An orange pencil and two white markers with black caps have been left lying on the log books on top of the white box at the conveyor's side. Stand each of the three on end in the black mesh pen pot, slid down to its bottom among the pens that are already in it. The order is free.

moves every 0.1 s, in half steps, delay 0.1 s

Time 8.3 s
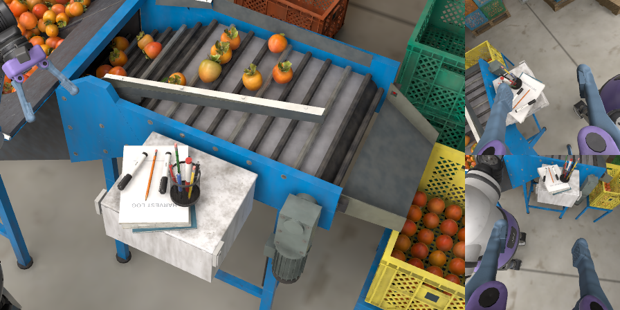C552 R392786388529567568587510452100e351810304 L421787499555565447430500428100e368815572

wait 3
L502508502514508501460
L504518504526516505460
L508528506530520507460
L510536510532520507474
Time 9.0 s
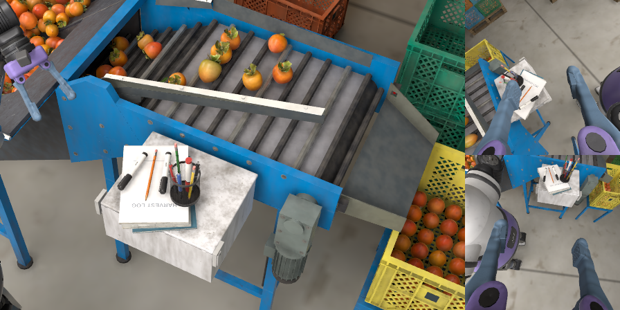C552 R392786388529567568587510452100e351810304 L421789499551571451426506433061e370812571

L515546513532520505500
L517554513532520505500
L521562515532520507500e504498500
L523568517532520507500e492494498
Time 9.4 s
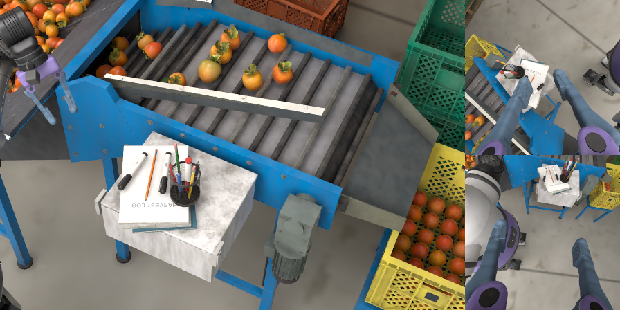C552 R392786388529567568587510452100e351810304 L424798502541583462416517448035e375811570

L523572517530520505500e486494499
L525576519530520505500e488494498
L529580521532518505500e486486497
L529582521532518505500e494488496
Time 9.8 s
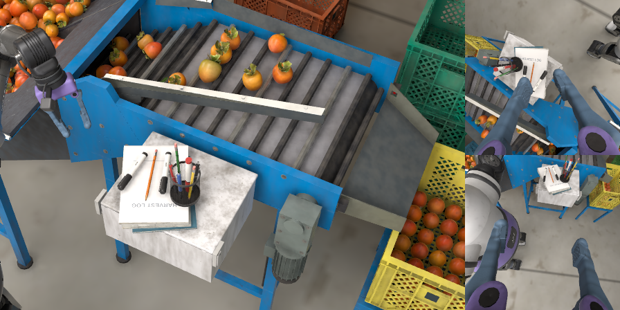C552 R392786388529567568587510452100e351810304 L430817506531593480408524469035e372809570

L529584521532520507500e510496500
L529584521532520507500
L529586521532520505500
L529584519530520505500
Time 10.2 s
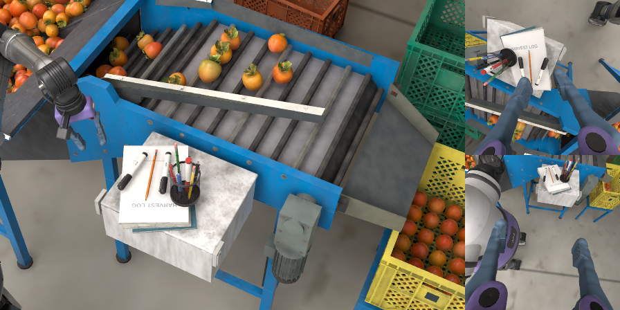C552 R392786388529567568587510452100e351810304 L436833510525597497404525487035e374808570

L527580519530518505500
L527576519532518505500
L527574519532520505500
L525570517530520505500
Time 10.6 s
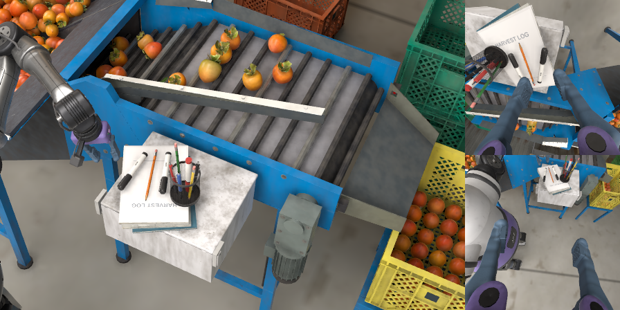C552 R392786388529567568587510452100e351810304 L442851514522596517403521507035e382809569

L521564515530520505500
L519558513532520505500
L516550511532520505500
L512542512532520505500e552528488
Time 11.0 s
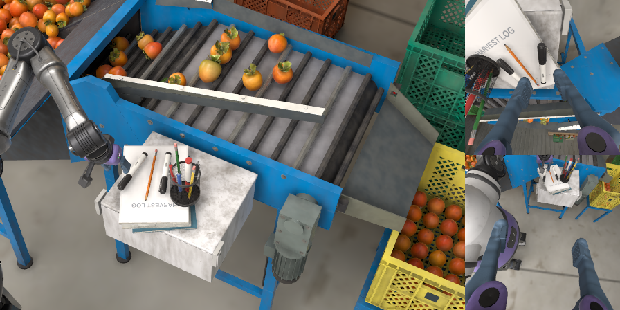C552 R392786388529567568587510452100e351810304 L447866518522591536404513526035e394812567

L508532510532520505500e547524486
L504522506528518505500e541524486
L502512502516510503500e524516493
L502504500506504500500
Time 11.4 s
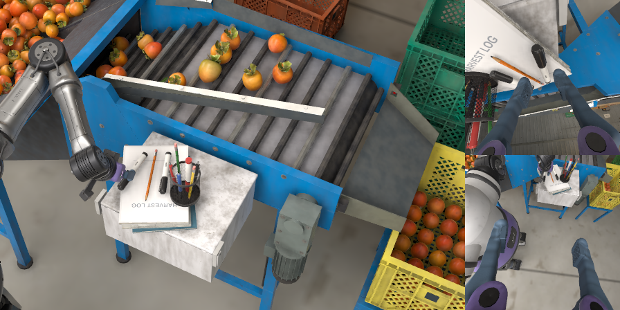C552 R392786387529567568587510452100e351810304 L449873520525581552409501542035e404818564

hold
hold
L498518500e502492498
L498538500e506490496
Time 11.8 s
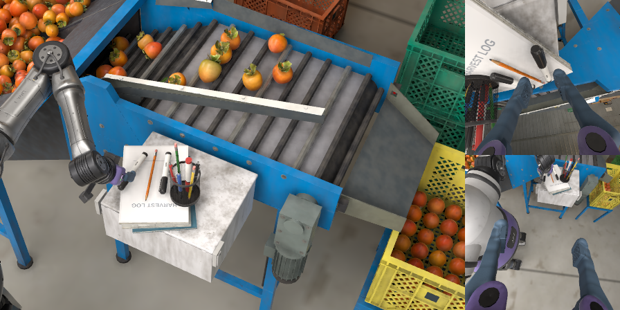C552 R392786388529567568587510452100e351810304 L449874520527580554410500544035e405819564

L500540500e510488492
L500534500e510488492
L500526500e508490494
L500518500e504492498
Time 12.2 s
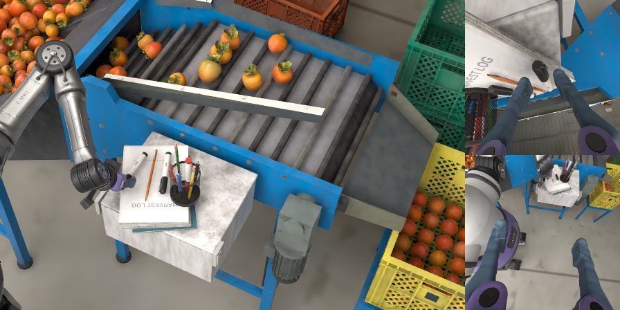C552 R392786388529567568587510452100e351810304 L449882520526580554410500544035e407817562

L500508498e502496500
Le502498498
hold
L500500500500500500475
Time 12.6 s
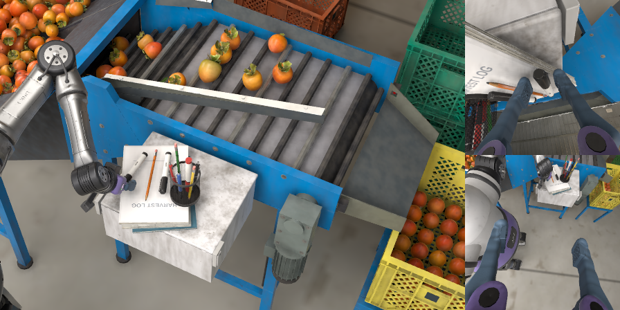C552 R392786388529567568587510452100e351810304 L449884520526580554410500544035e408816562

hold
hold
hold
hold
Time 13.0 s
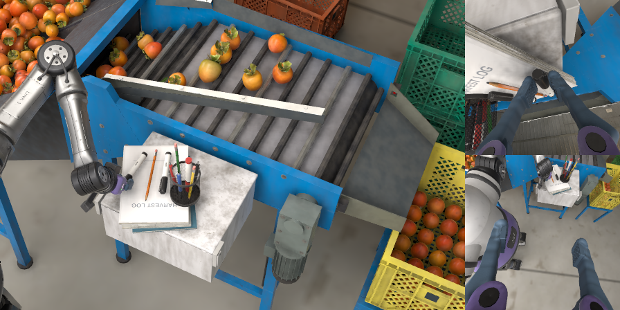C552 R392786388529567568587510452100e351810304 L449884520527580554410500544019e408816562

hold
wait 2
L500480500
L500464500498500500500
L502464500486492499500
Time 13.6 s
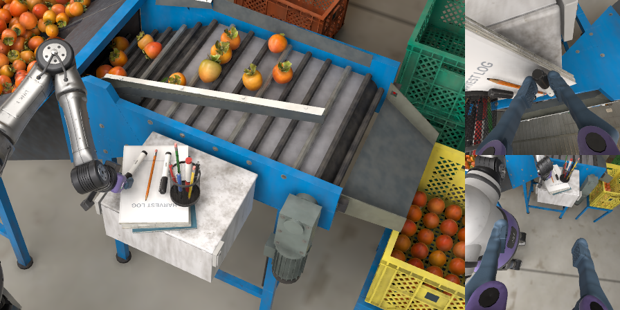C552 R392786388529567568587510453100e351810304 L449880520526580554410500544018e406812562

L504472498474484495500
L506472498470480495500
L508466500470482495500
L512460502468482495500
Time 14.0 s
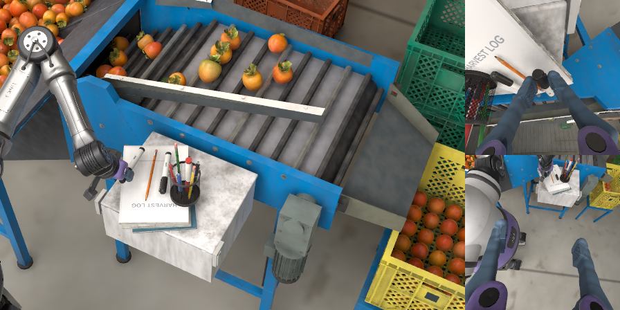C552 R392786388529567568587510453100e351810304 L451874520523589539405511530018e396803563

L516456501468480493500
L518452501470480493500
L520448501470482495500
L522444503470482495500
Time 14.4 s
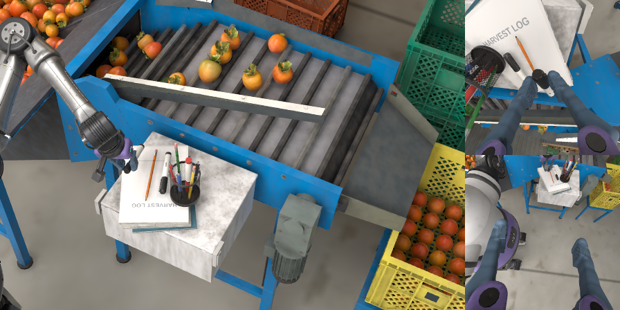C552 R392786388529567568587510453100e351810304 L454863520523595520403521512018e385800565

L524442503470482493500
L526440503470480493500
L528438505470480495500
L528438505470482495500
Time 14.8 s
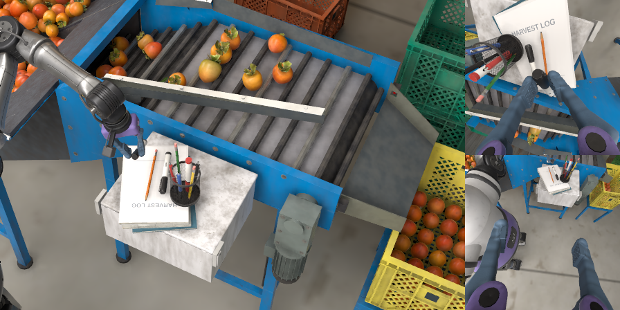C552 R392786388529567568587510453100e351810304 L460849521526597500404526492018e381802567

L530438503468482493500
L530438503468480493500
L530440505470480493500
L532440505470482493500
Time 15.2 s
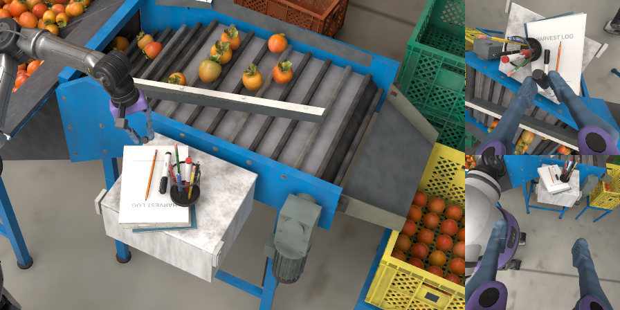C552 R392786388529567568587510452100e351810304 L467836522531593481408525471018e380805568

L532442503470482495500
L532446503470480495500
L530450503470480493500
L530452503468482493500
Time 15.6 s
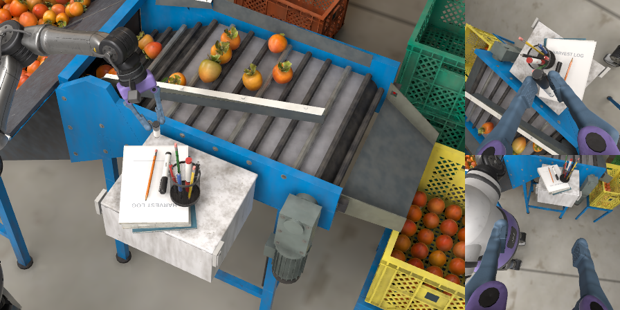C552 R392786388529567568587510452100e351810304 L473825522538587467413521455018e383806568

L530456503468482493500
L528462503470480493500
L526468501470480493500
L524476501468480493500
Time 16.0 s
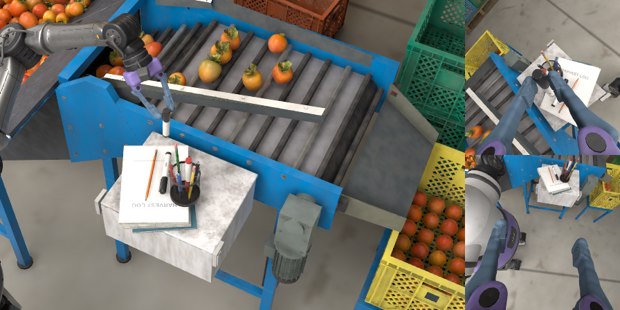C552 R392786388529567568587510452100e351810304 L480815523549573452423510437018e384810569

L524482501468482493500
L522490501470482493500
L520500499472482495500
L516526495476484497500
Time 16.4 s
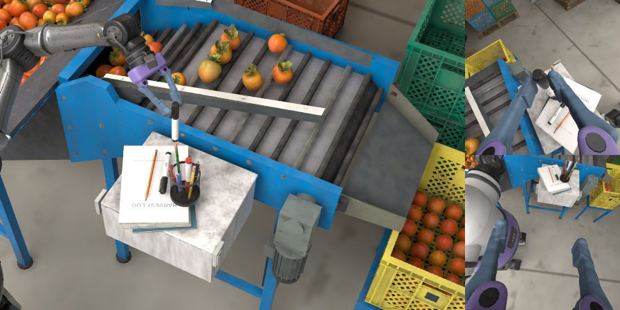C552 R392786388529567568587510453100e351810304 L484813523558560445432499427018e382812570

L514546493484490497500
L508536496492496498500
hold
L500502500
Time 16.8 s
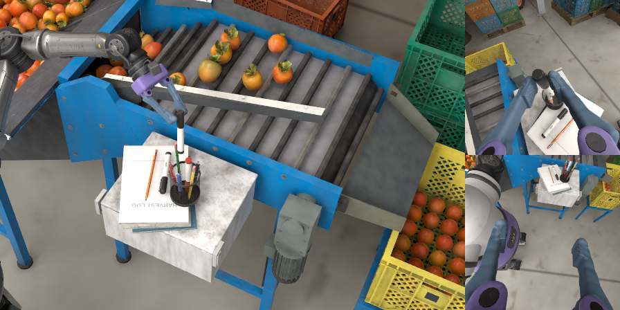C552 R392786388529567568587510453100e351810304 L487819522562553442436492423018e378815571

hold
L500504500
L500522496502510496500
L498544492504520492500
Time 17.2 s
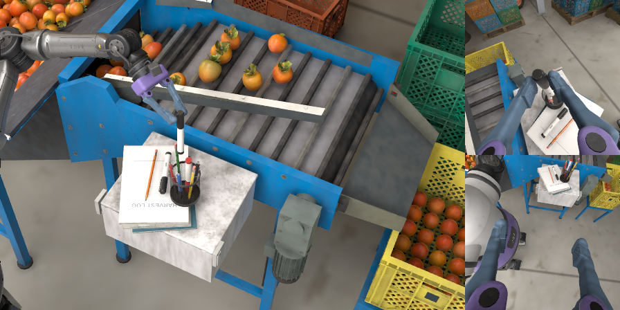C552 R392786388529567568587510453100e351810304 L487820522562553442435492424018e378815571

L500556492502516494500
L502558494
L500558494
L500558494
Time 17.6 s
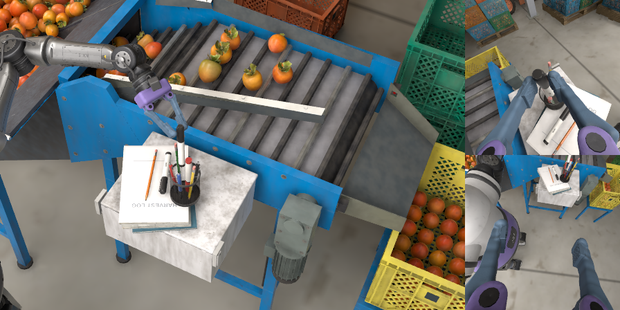C552 R392786388529567568587510453100e351810304 L487832520558552437428496430018e378818572

L500560494
L500560494
L500560494
L502558494
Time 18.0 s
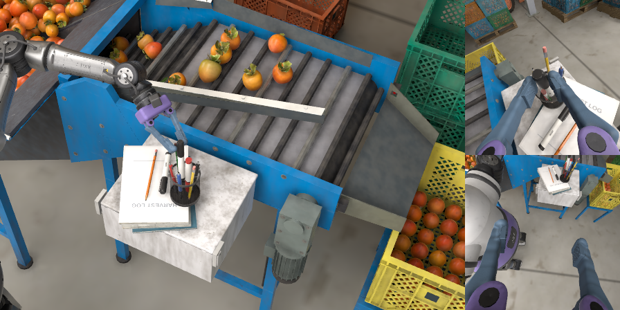C552 R392786388529567568587510452100e351810304 L487847519558552437429496430018e377820572

L502550494
L500540496
L500530496
L500520498502500500510
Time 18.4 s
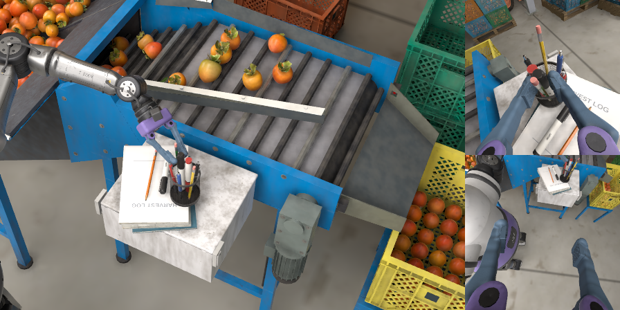C552 R392786388529567568587510452100e351810304 L487857518558552437429496430018e378821572

L500512500502500500507
L500504500500500500500
hold
hold
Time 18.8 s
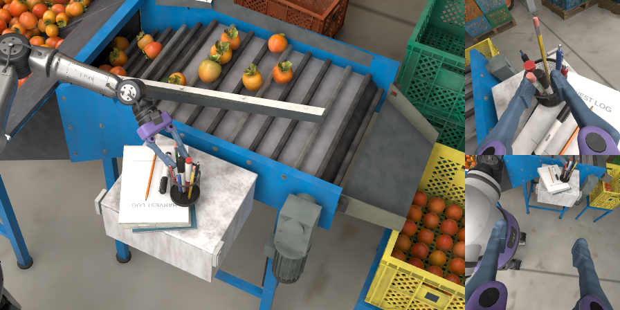C552 R392786388529567568587510452100e351810304 L487858517558552438429496430025e378821572

hold
L500472504
L498450506500502500504
L494466510506516500500
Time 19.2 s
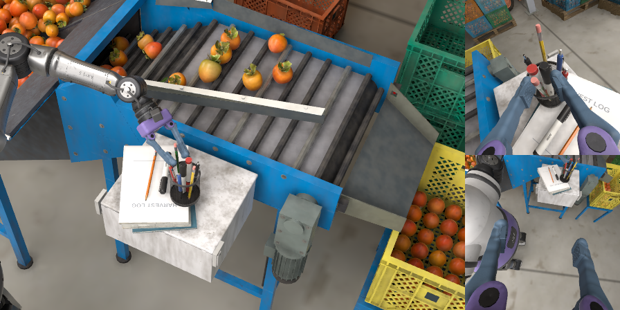C552 R392786388529567568587510452100e351810304 L487854518558552437428496430025e378821572

L493494514512530498500
L491512524512534498500
L485522533512536498500
L482530541514536497500
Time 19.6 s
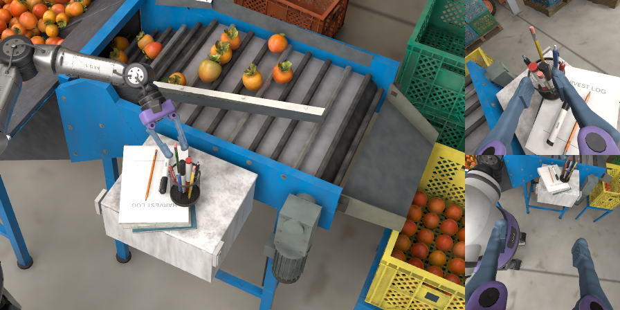C552 R392786388529567568587510452100e351810304 L485853522545556431415502447029e380823572

L480536545514536497500
L480544547514536497500
L482546547514536497500
L482546543514534497500
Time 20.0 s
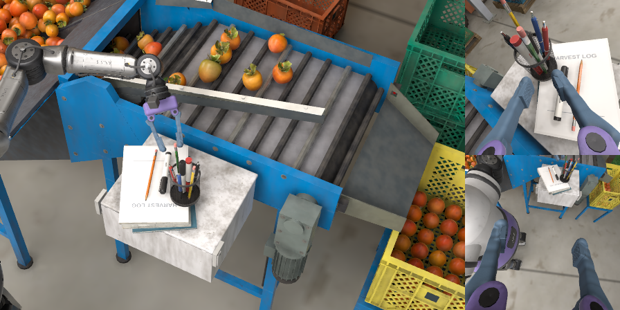C552 R392786388529567568587510452100e351810304 L480863534524564427403509476029e387826571

L483544537514534497500
L487542529514536497500
L491536518514534497500
L496520508508520500500
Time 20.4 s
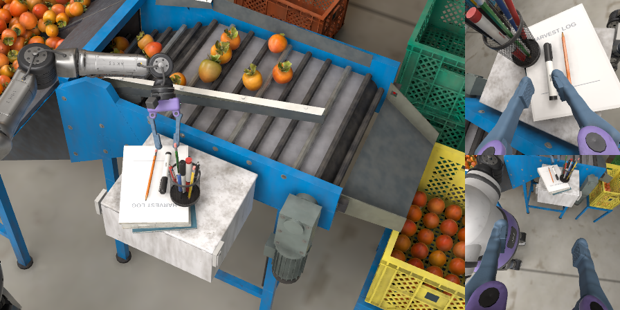C552 R392786388529567568587510452100e351810304 L477872540506570429401512503029e394828569

L500506502
hold
L500500500
L500504500
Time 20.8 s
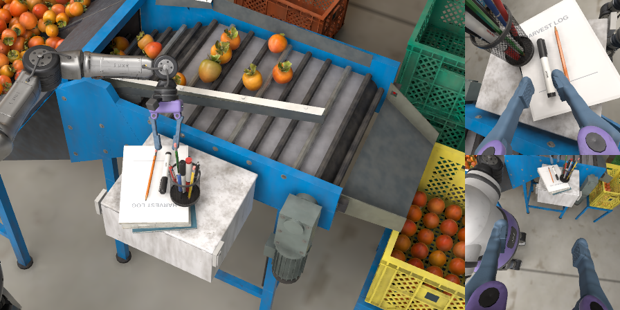C552 R392786388529567568587510452100e351810304 L477872540504571430401512506029e395828569

L500522500
L500542502
L500544500
L500536500
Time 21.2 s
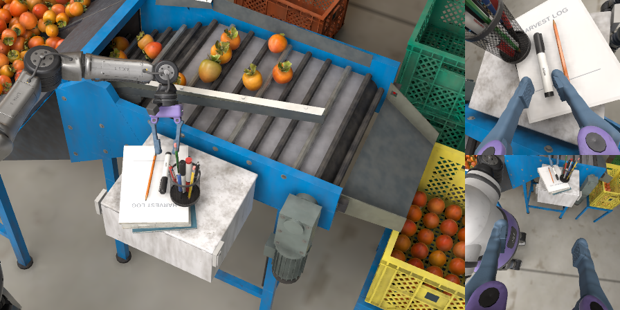C552 R392786388529567568587510452100e351810304 L477879541504571430401512506029e396828569

L500526500
L500518500
hold
hold
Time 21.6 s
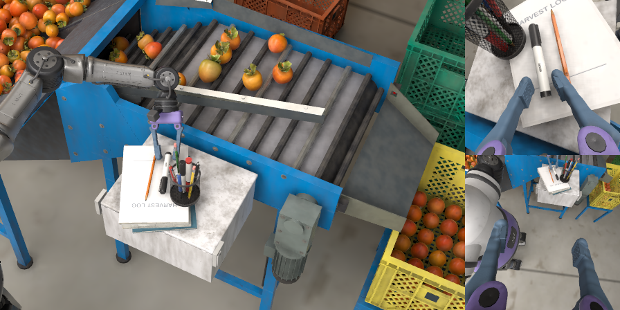C552 R392786388529567568587510453100e351810304 L477884540504571430401512506029e397829569

hold
L500500500500500500480
hold
hold
hold
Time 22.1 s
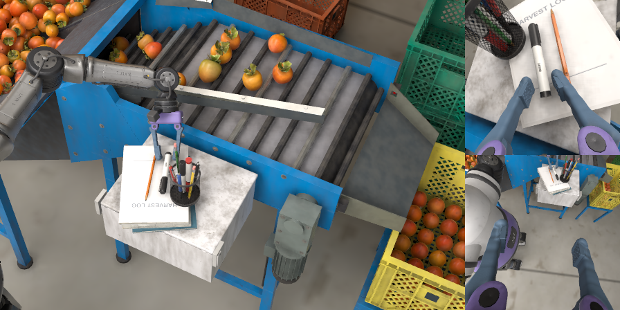C552 R392786388529567568587510452100e351810304 L477884540504571430401512506023e397829569

hold
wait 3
L500480500
L498456500
L490430496502500500500
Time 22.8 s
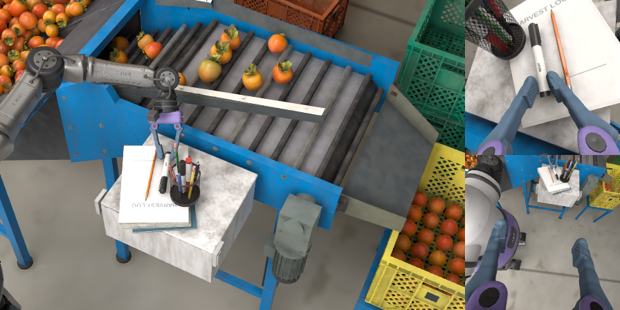C552 R392786388529567568587510452100e351810304 L477882540504571430401512506014e396829569

L482416491504502498500e474498509
L482430489512508494500
L488452488522514487500
L494464488527516485500
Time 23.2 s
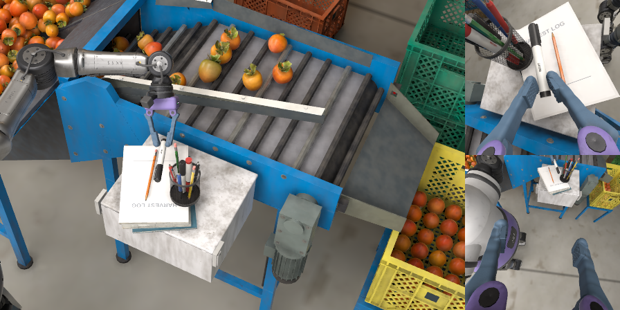C552 R392786388529567568587510453100e351810304 L474867539505575433401514509014e392828570

L496462488527518485500
L495460484527518485500
L497458480527516485500
L501458478527516485500
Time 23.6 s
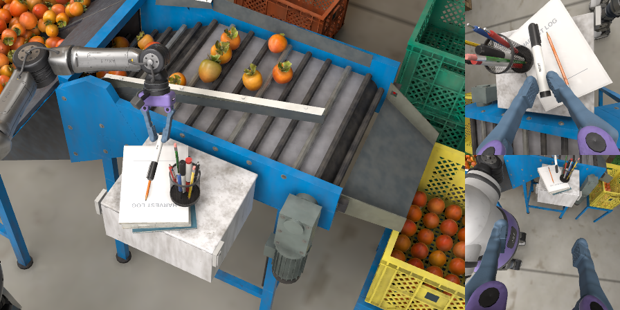C552 R392786388529567568587510453100e351810304 L473858536507586450406522526014e391827570

L503458478527516485500
L505458476527518485500
L507456472527518485500
L509456470527516485500
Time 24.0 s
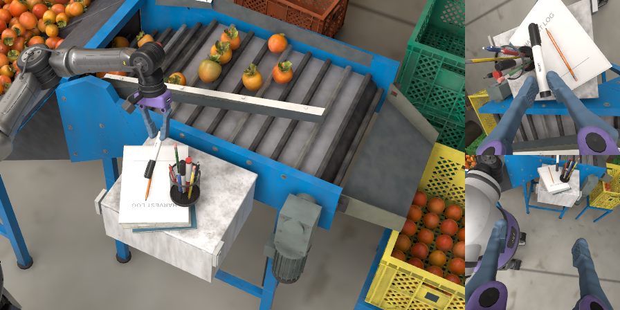C552 R392786388529567568587510452100e351810304 L473847530513595471414526545014e397828568

L511458468527516485500
L513458465527516485500
L515460465525516485500
L513470471522514487500
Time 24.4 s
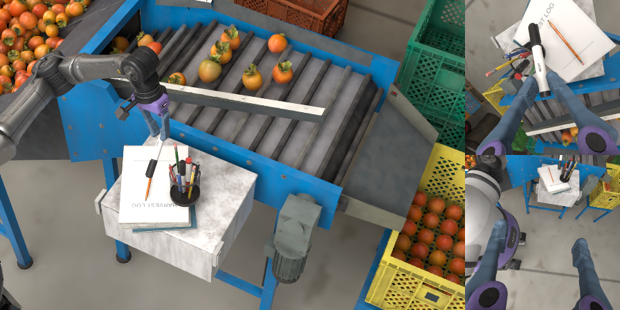C552 R392786388529567568587510452100e351810304 L475839524521597487422525558014e406829565

L511478478518510491500
Re500502500 L509482482514508491500e525494485
Re500500500 L511482480514508491500e516482489
L513476475518510489500e515474485
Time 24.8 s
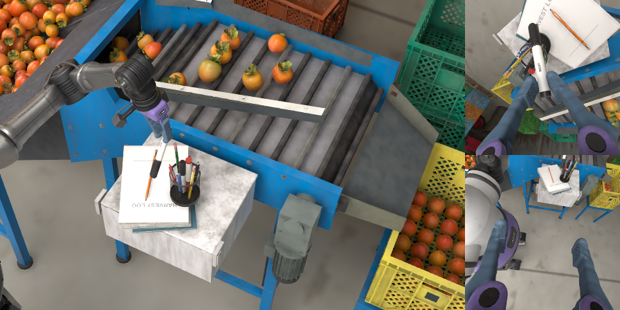C552 R392786388529567568587510452100e351810304 L478833519528596499430521568014e414830560

L515474471522514489500e519468481
L519472467524514487500e523468479
L521470465525516485500e527472475
L521472465527516483500e527472473
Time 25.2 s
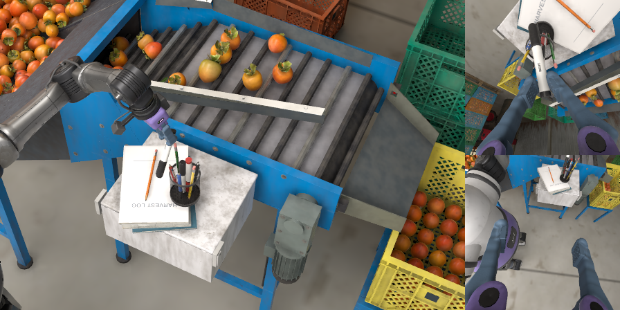C552 R392786387529567568587510452100e351810304 L481828512537592510438516577014e419824556

L521474467529516483500e523474475
L521478469527518483500e521482477
L521482471527518485500e519488479
L519488475527516485500
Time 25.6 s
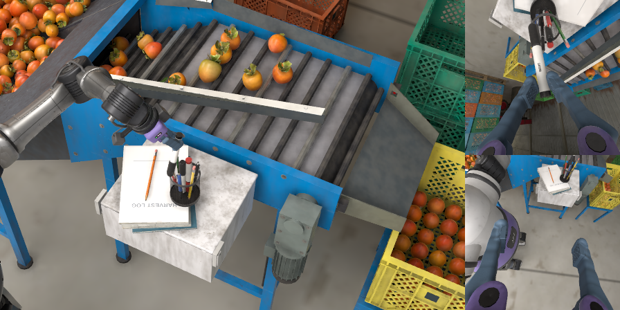C552 R392786387529567568587510452100e351810304 L487822504552582525452504588014e425818549

L517490479527516483500
L513494485527516483500
L508498492527516485500
L504500498522512489500
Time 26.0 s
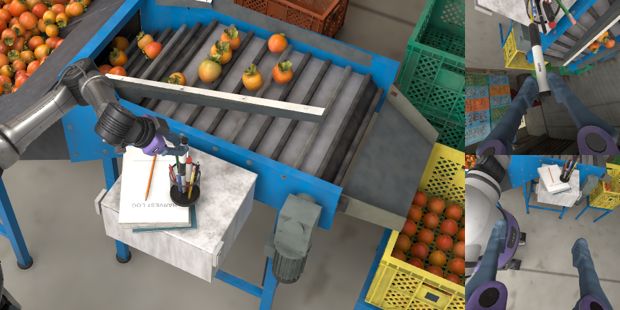C552 R392786387529567568587510452100e351810304 L490820500563570533461491592014e427817548

L502500500
hold
hold
L500504504496490500500
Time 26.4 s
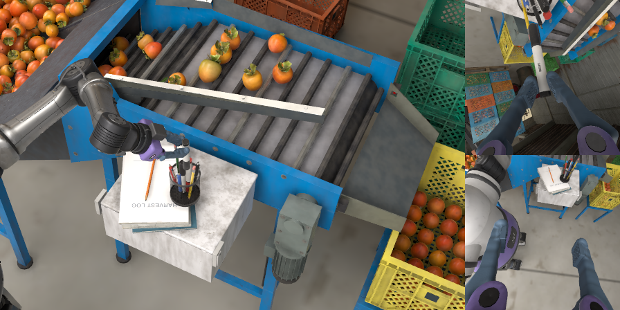C552 R392786388529567568587510453100e351810304 L490820500568564536466484593014e427818548

L502506510492480498500
L502508512492476498500e504486492
L500512510492476500500e500482496
L498532508494486500500e496500504
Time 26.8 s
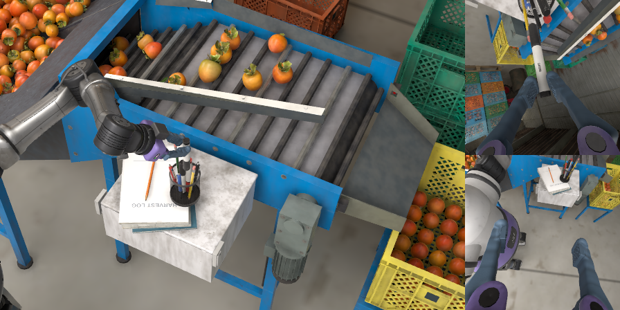C552 R392786388529567568587510453100e351810304 L491821502564565541454489588014e427817547

L498558508e491518514
L500570510
L500570510500500500500
L498570506
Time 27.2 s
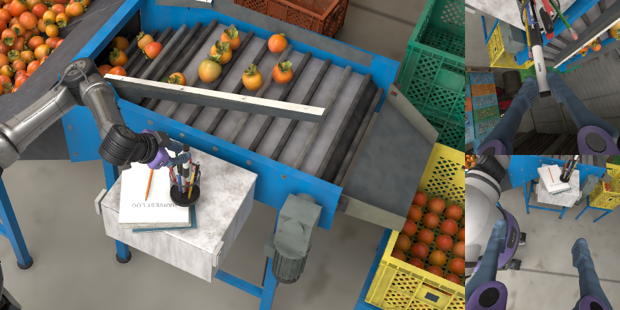C552 R392786388529567568587510452100e351810304 L491832504561566544449491585014e426819549

L498568506
L498568508
L498566508
L498554506
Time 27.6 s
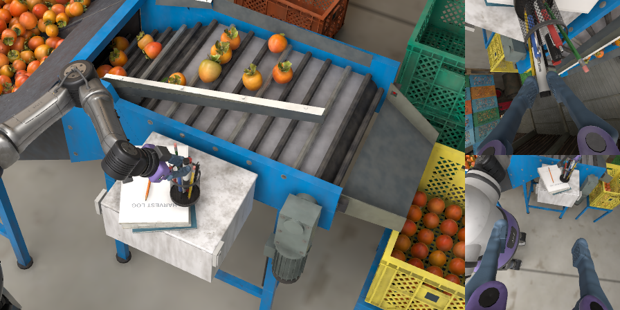C552 R392786387529567568587510453100e351810304 L490847505561566544449491585014e423824553

L498542504
L500530504
L500522502500500500510
L500512500500500500508
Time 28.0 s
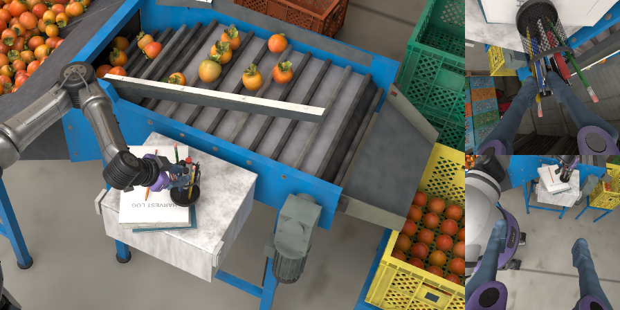C552 R392786388529567568587510452100e351810304 L490858507561566544449491585014e422827554

hold
hold
hold
hold
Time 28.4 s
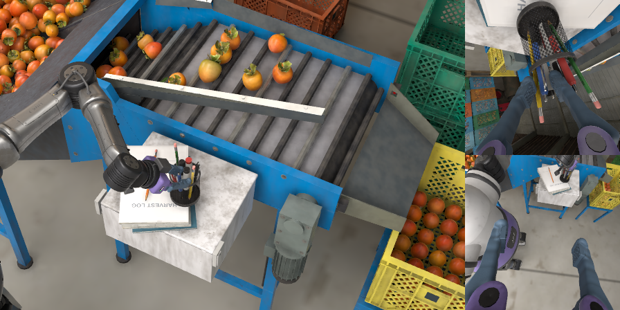C552 R392786388529567568587510452100e351810304 L490859507561566544449491585022e422827554

hold
hold
L500472498
L498446498500500500492
L481434517
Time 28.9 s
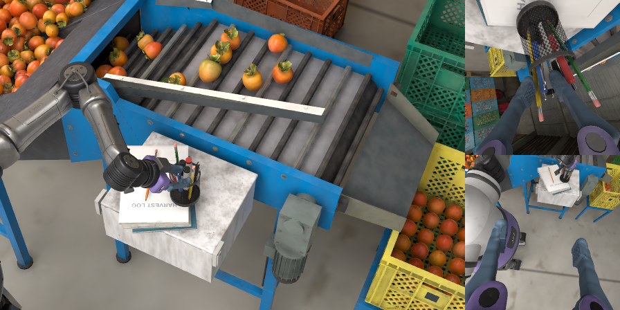C552 R392786388529567568587510452100e351810304 L490854506561566544449491585022e422826554

L462436540498498500500
L454458554490490504500
L456486558484480509500
L458504558480474511500
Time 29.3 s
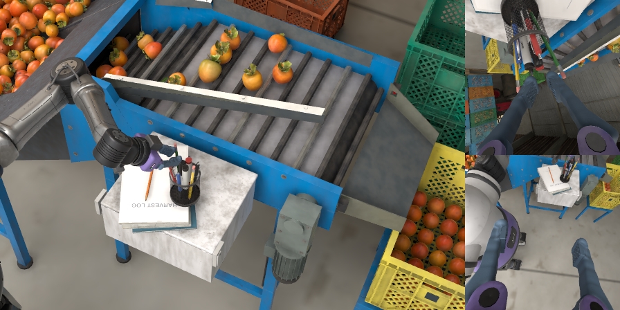C552 R392786388529567568587510453100e351810304 L483844513559568543446493584014e416827559

L458512558478472513500
L460518556476472513500
L464522555476474511500
L468528553478474511500e461526518
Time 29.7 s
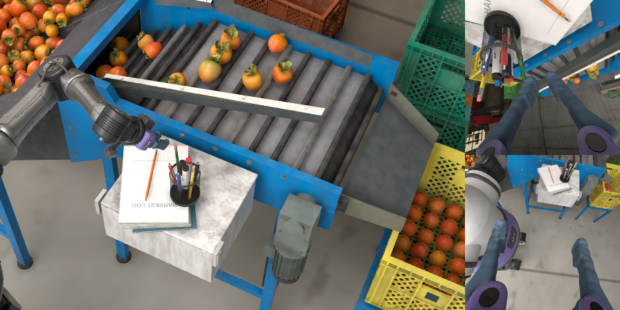C552 R392786388529567568587510453100e351810304 L474846526544580541431501572014e407831564

L472532549478472513500e467526513
L480536543476472513500e472520509
L485538537476472511500e470518511
L489542530478474511500e478516507
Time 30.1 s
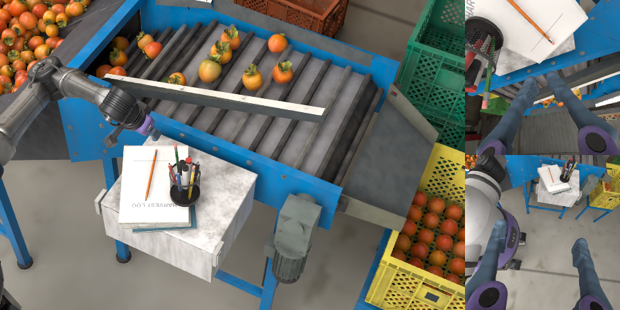C552 R392786388529567568587510453100e351810304 L468854538527591532416505554014e398838568

L495546526478474511500
L501546520476474511500
L503546514476474511500
L504546508476474513500
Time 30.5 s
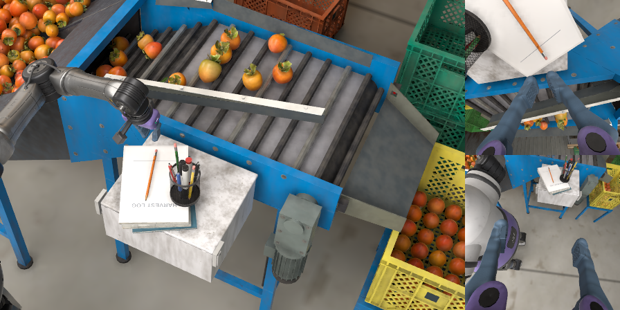C552 R392786388529567568587510452100e351810304 L467864543513597520406506534014e395840569

L506546504476474511500
L506546500478474511500
L504542500480476511500
L502524498486484507500
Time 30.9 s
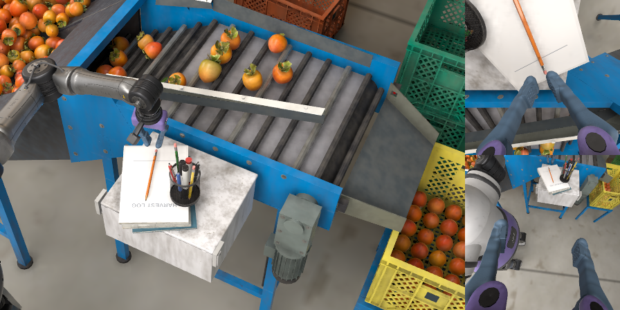C552 R392786388529567568587510452100e351810304 L468874544501600504401501514014e395839569

hold
L500500500
hold
L500504500
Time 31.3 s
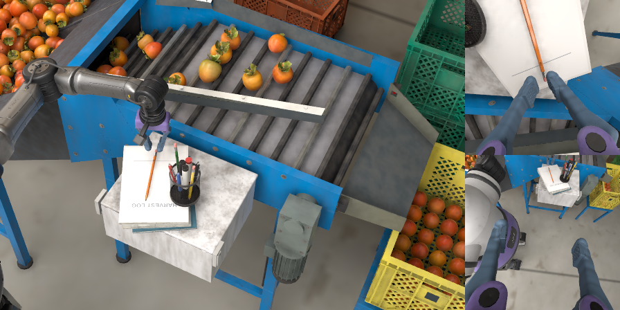C552 R392786387529567568587510452100e351810304 L468876544499600500400499509014e395839569

L500522500
L498542500
L498544500e490508502
L500536500e496510500
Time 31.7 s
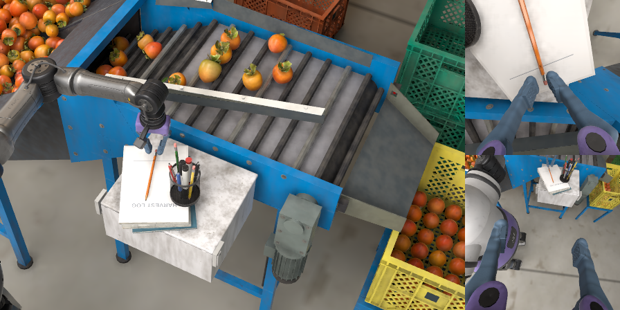C552 R392786388529567568587510452100e351810304 L468882544499600500400499510014e393840570

L502524500
L500516500
L500510500
hold
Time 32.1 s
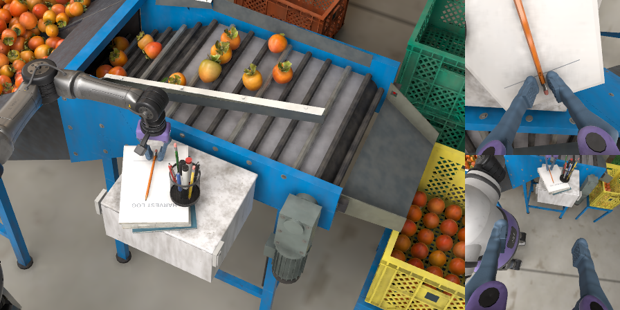C552 R392786388529567568587510453100e351810304 L468887544500600500400500510014e393841570

hold
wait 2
L500506500500500500493
hold
hold
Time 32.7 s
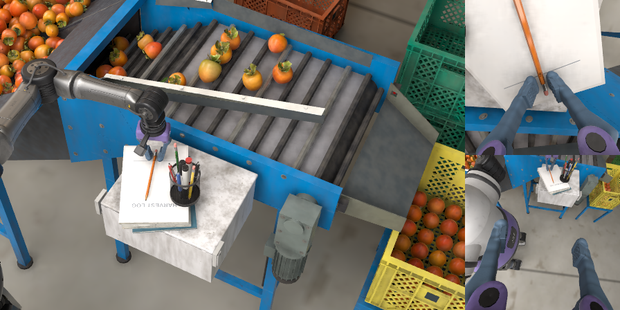C552 R392786387529567568587510452100e351810304 L468887544500600500400500510013e393841570

L500504500500500500497
hold
hold
L500502500
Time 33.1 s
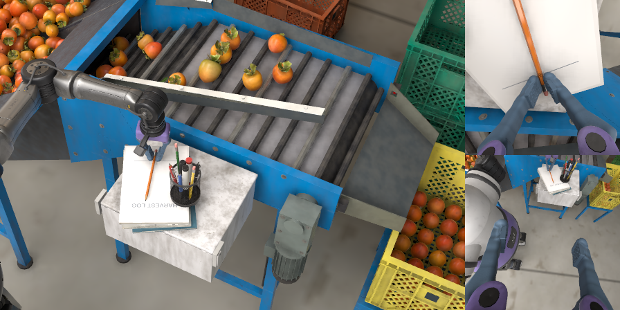C552 R392786387529567568587510452100e351810304 L468887544500600500400500510005e393841570

L500494500
L500480500
L500464500
L500454500500502498500
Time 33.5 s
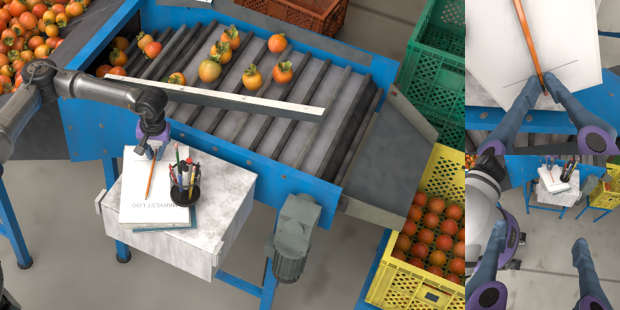C552 R392786388529567568587510452100e351810304 L468884544500600500400500510005e393840570

L504454500506510490500
L506458500511520482500
L508460498513524477500
L512458494513524477500
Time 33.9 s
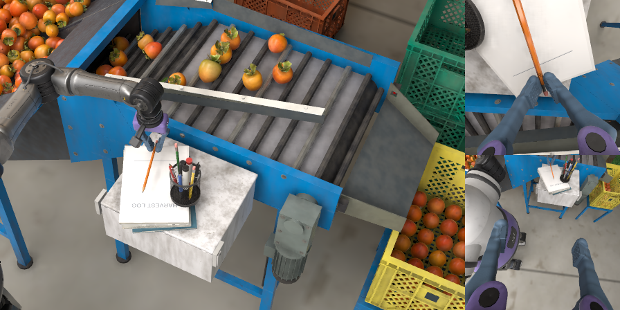C552 R392786388529567568587510453100e351810304 L469876544508600504402507518005e392841570

L516454489513524477500e496510500
L518452489515526475500
L518450487515526475500
L519450485513524477500
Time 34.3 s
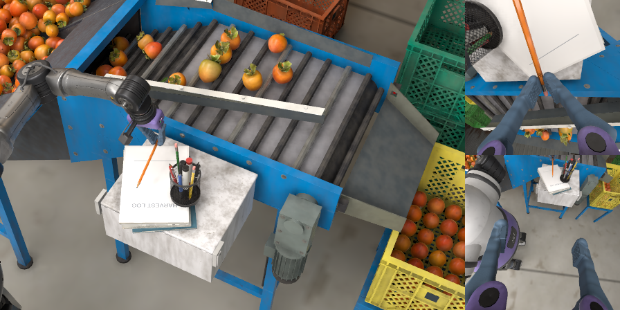C552 R392786388529567568587510453100e351810304 L472866542527596511410521538005e391842570

L521448481513524477500
L523446481513524477500
L525446479513524477500
L527444477513524475500
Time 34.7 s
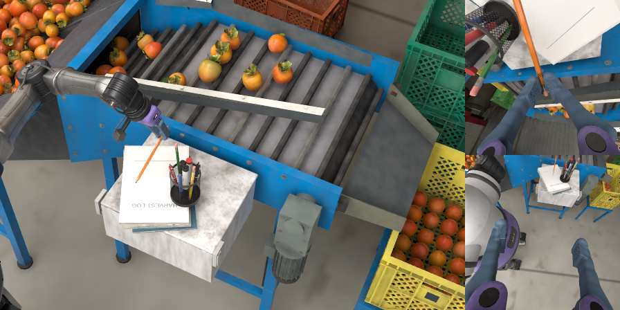C552 R392786388529567568587510453100e351810304 L476854538545588514423531556005e392841570

L527444477513524475500
L527444477513526475500e512502496
L527446475513526477500
L527446475513524477500
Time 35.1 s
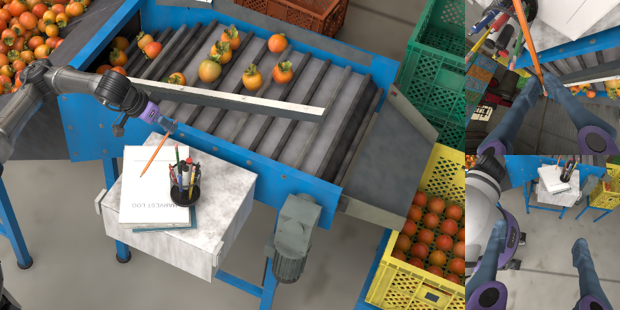C552 R392786388529567568587510452100e351810304 L483840532565575511445537574005e395840569

L529448473513524475500
L529448473513524475500
L527450473513524475500
L527452473513526475500
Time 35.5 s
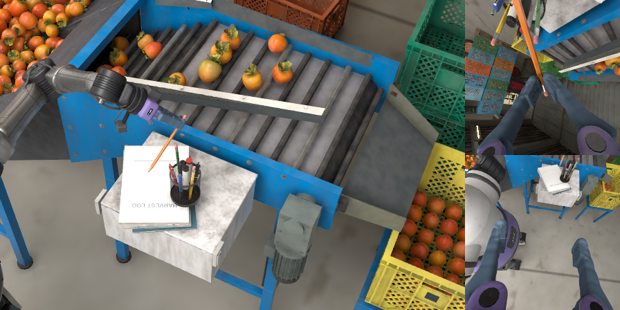C552 R392786388529567568587510452100e351810304 L489830527577563506463537585005e396839569

L527454473513526475500
L527456475513524477500
L525460475513524477500
L523464475513524475500
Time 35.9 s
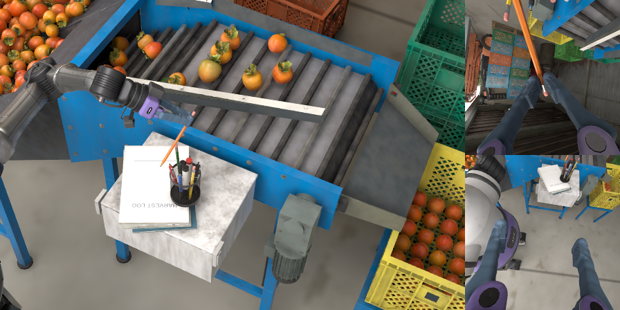C552 R392786388529567568587510452100e351810304 L495818520588547494490532594005e398838568

L521466475513526475500
L521470477513526475500
L519474479511524476500
L517478479511524476500e496512500
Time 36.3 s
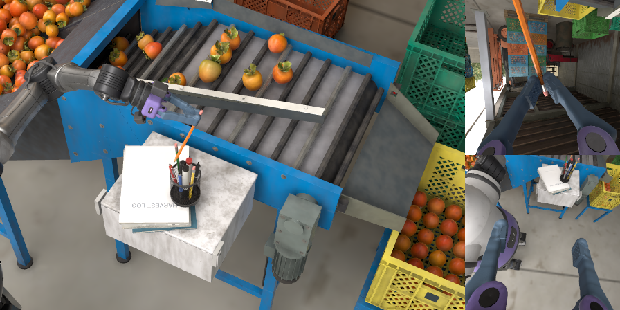C552 R392786388529567568587510452100e351810304 L500812515593533482511523597005e397838568

L513484481513524475500
L511490484513524477500
L509506484511522480500
L509516486509518484500
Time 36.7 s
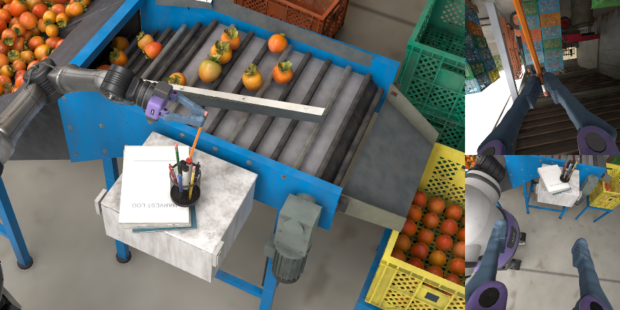C552 R392786388529567568587510452100e351810304 L503808511593519467531510594005e396840569

L506514492506510490500
hold
hold
hold
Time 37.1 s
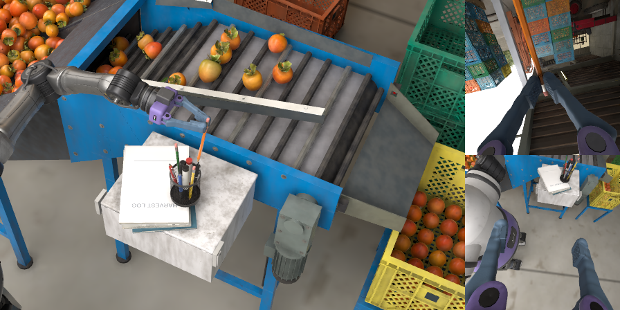C552 R392786388529567568587510452100e351810304 L504811509591513460540503592005e394841569

L498522500500504500500
L498548500500508500500
L496564502
L492570500e470522505
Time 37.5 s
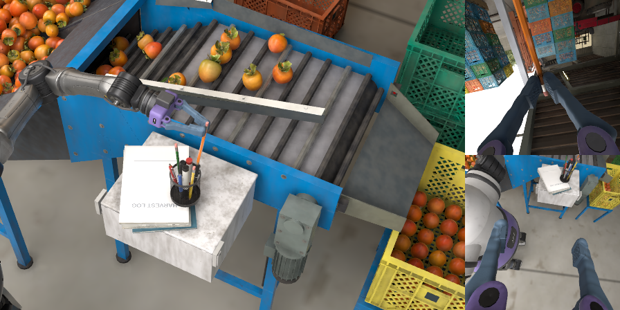C552 R392786387529567568587510453100e351810304 L504816509590513458542503591005e392842570

L490572500e472524503
L490572502e472518503
L490574502e472514503
L490570502e474508503
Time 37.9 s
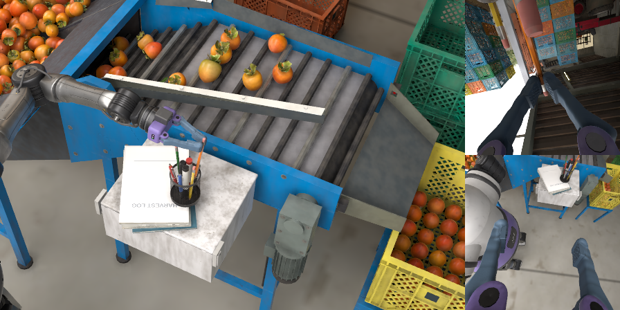C552 R392786388529567568587510452100e351810304 L502833510590512457543503590005e384847571

L492558500e478496505
L494544498500502502500e490490502
L496530500e492492502
L498520502500500500508e494494502
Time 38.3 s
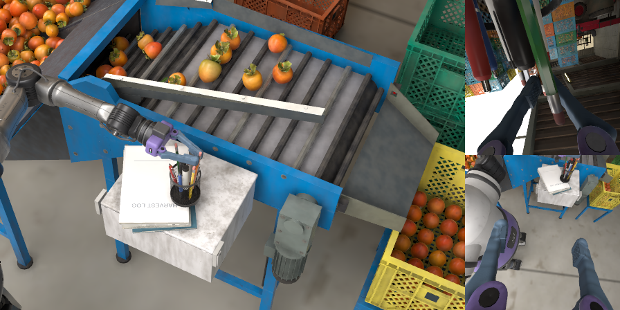C552 R392786388529567568587510453100e351810304 L500844510589513457543503590005e381847572

L500512500
hold
hold
hold
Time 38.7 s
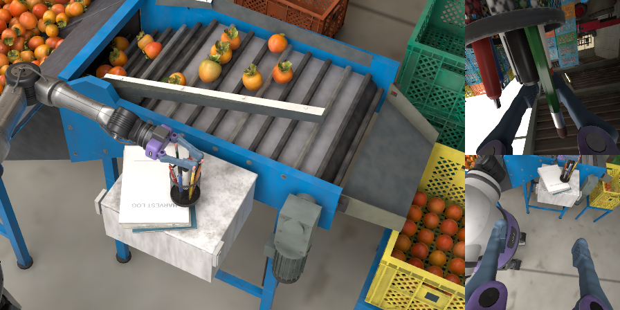C552 R392786388529567568587510452100e351810304 L500847510589513457543503590014e380846572

hold
L502474500e506476502
L502448500500498502500
L480448505504492510500
L450456510509488518540
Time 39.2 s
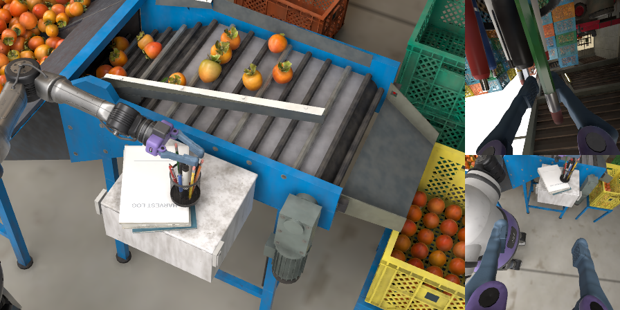C552 R392786388529567568587510453100e351810304 L500842510589513457543503590014e381842572

L429462517509486522540
L421464519509484522540
L417466519509484520522e460508502
L417470517509486520500e470510499
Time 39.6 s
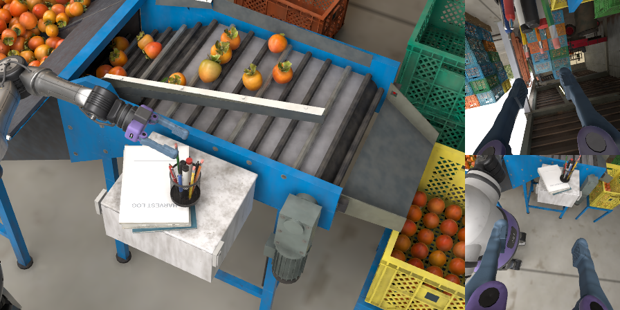C552 R392786388529567568587510453100e351810304 L484832514590531470531502595060e371843573

L421472517509486522500e482504501
L431476517509484522500e498492500
L458488510505490516500e506494500
L488498502502496506500e502498502
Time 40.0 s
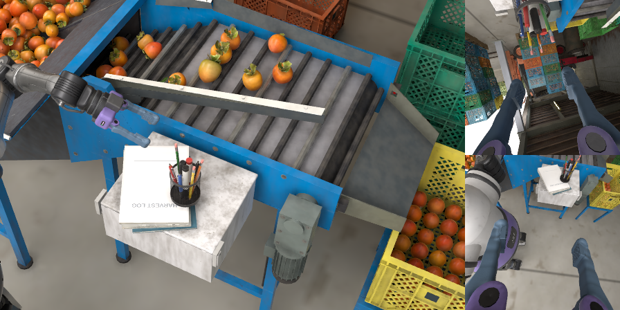C552 R392786388529567568587510453100e351810304 L468826517587546482520500598060e369842573

L502500502
hold
hold
hold
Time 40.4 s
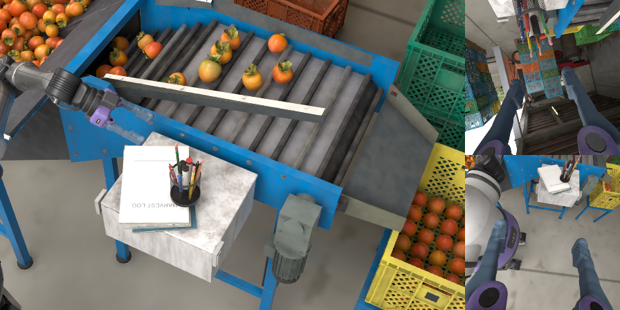C552 R392786388529567568587510453100e351810304 L467826518587547483519500598060e369842573

L500500500
hold
hold
hold
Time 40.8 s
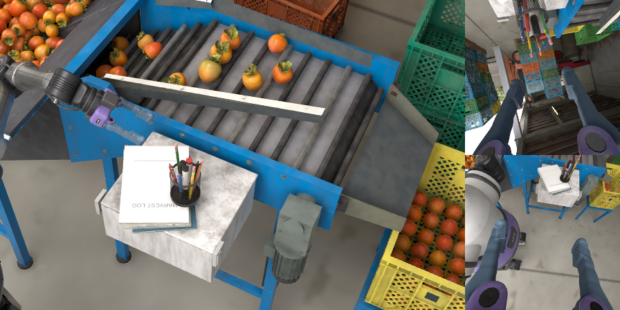C552 R392786388529567568587510452100e351810304 L467826518587547483519500598060e369842573

hold
hold
hold
hold
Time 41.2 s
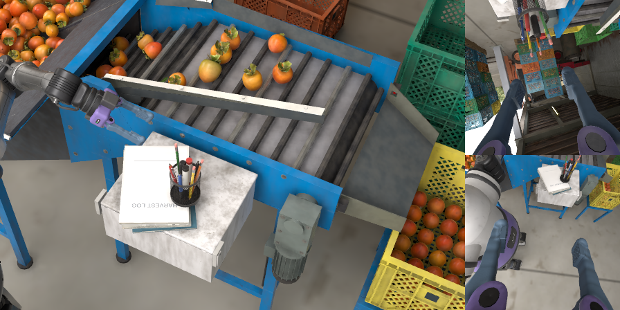C552 R392786388529567568587510452100e351810304 L467826517587547483519500598060e369842573

done
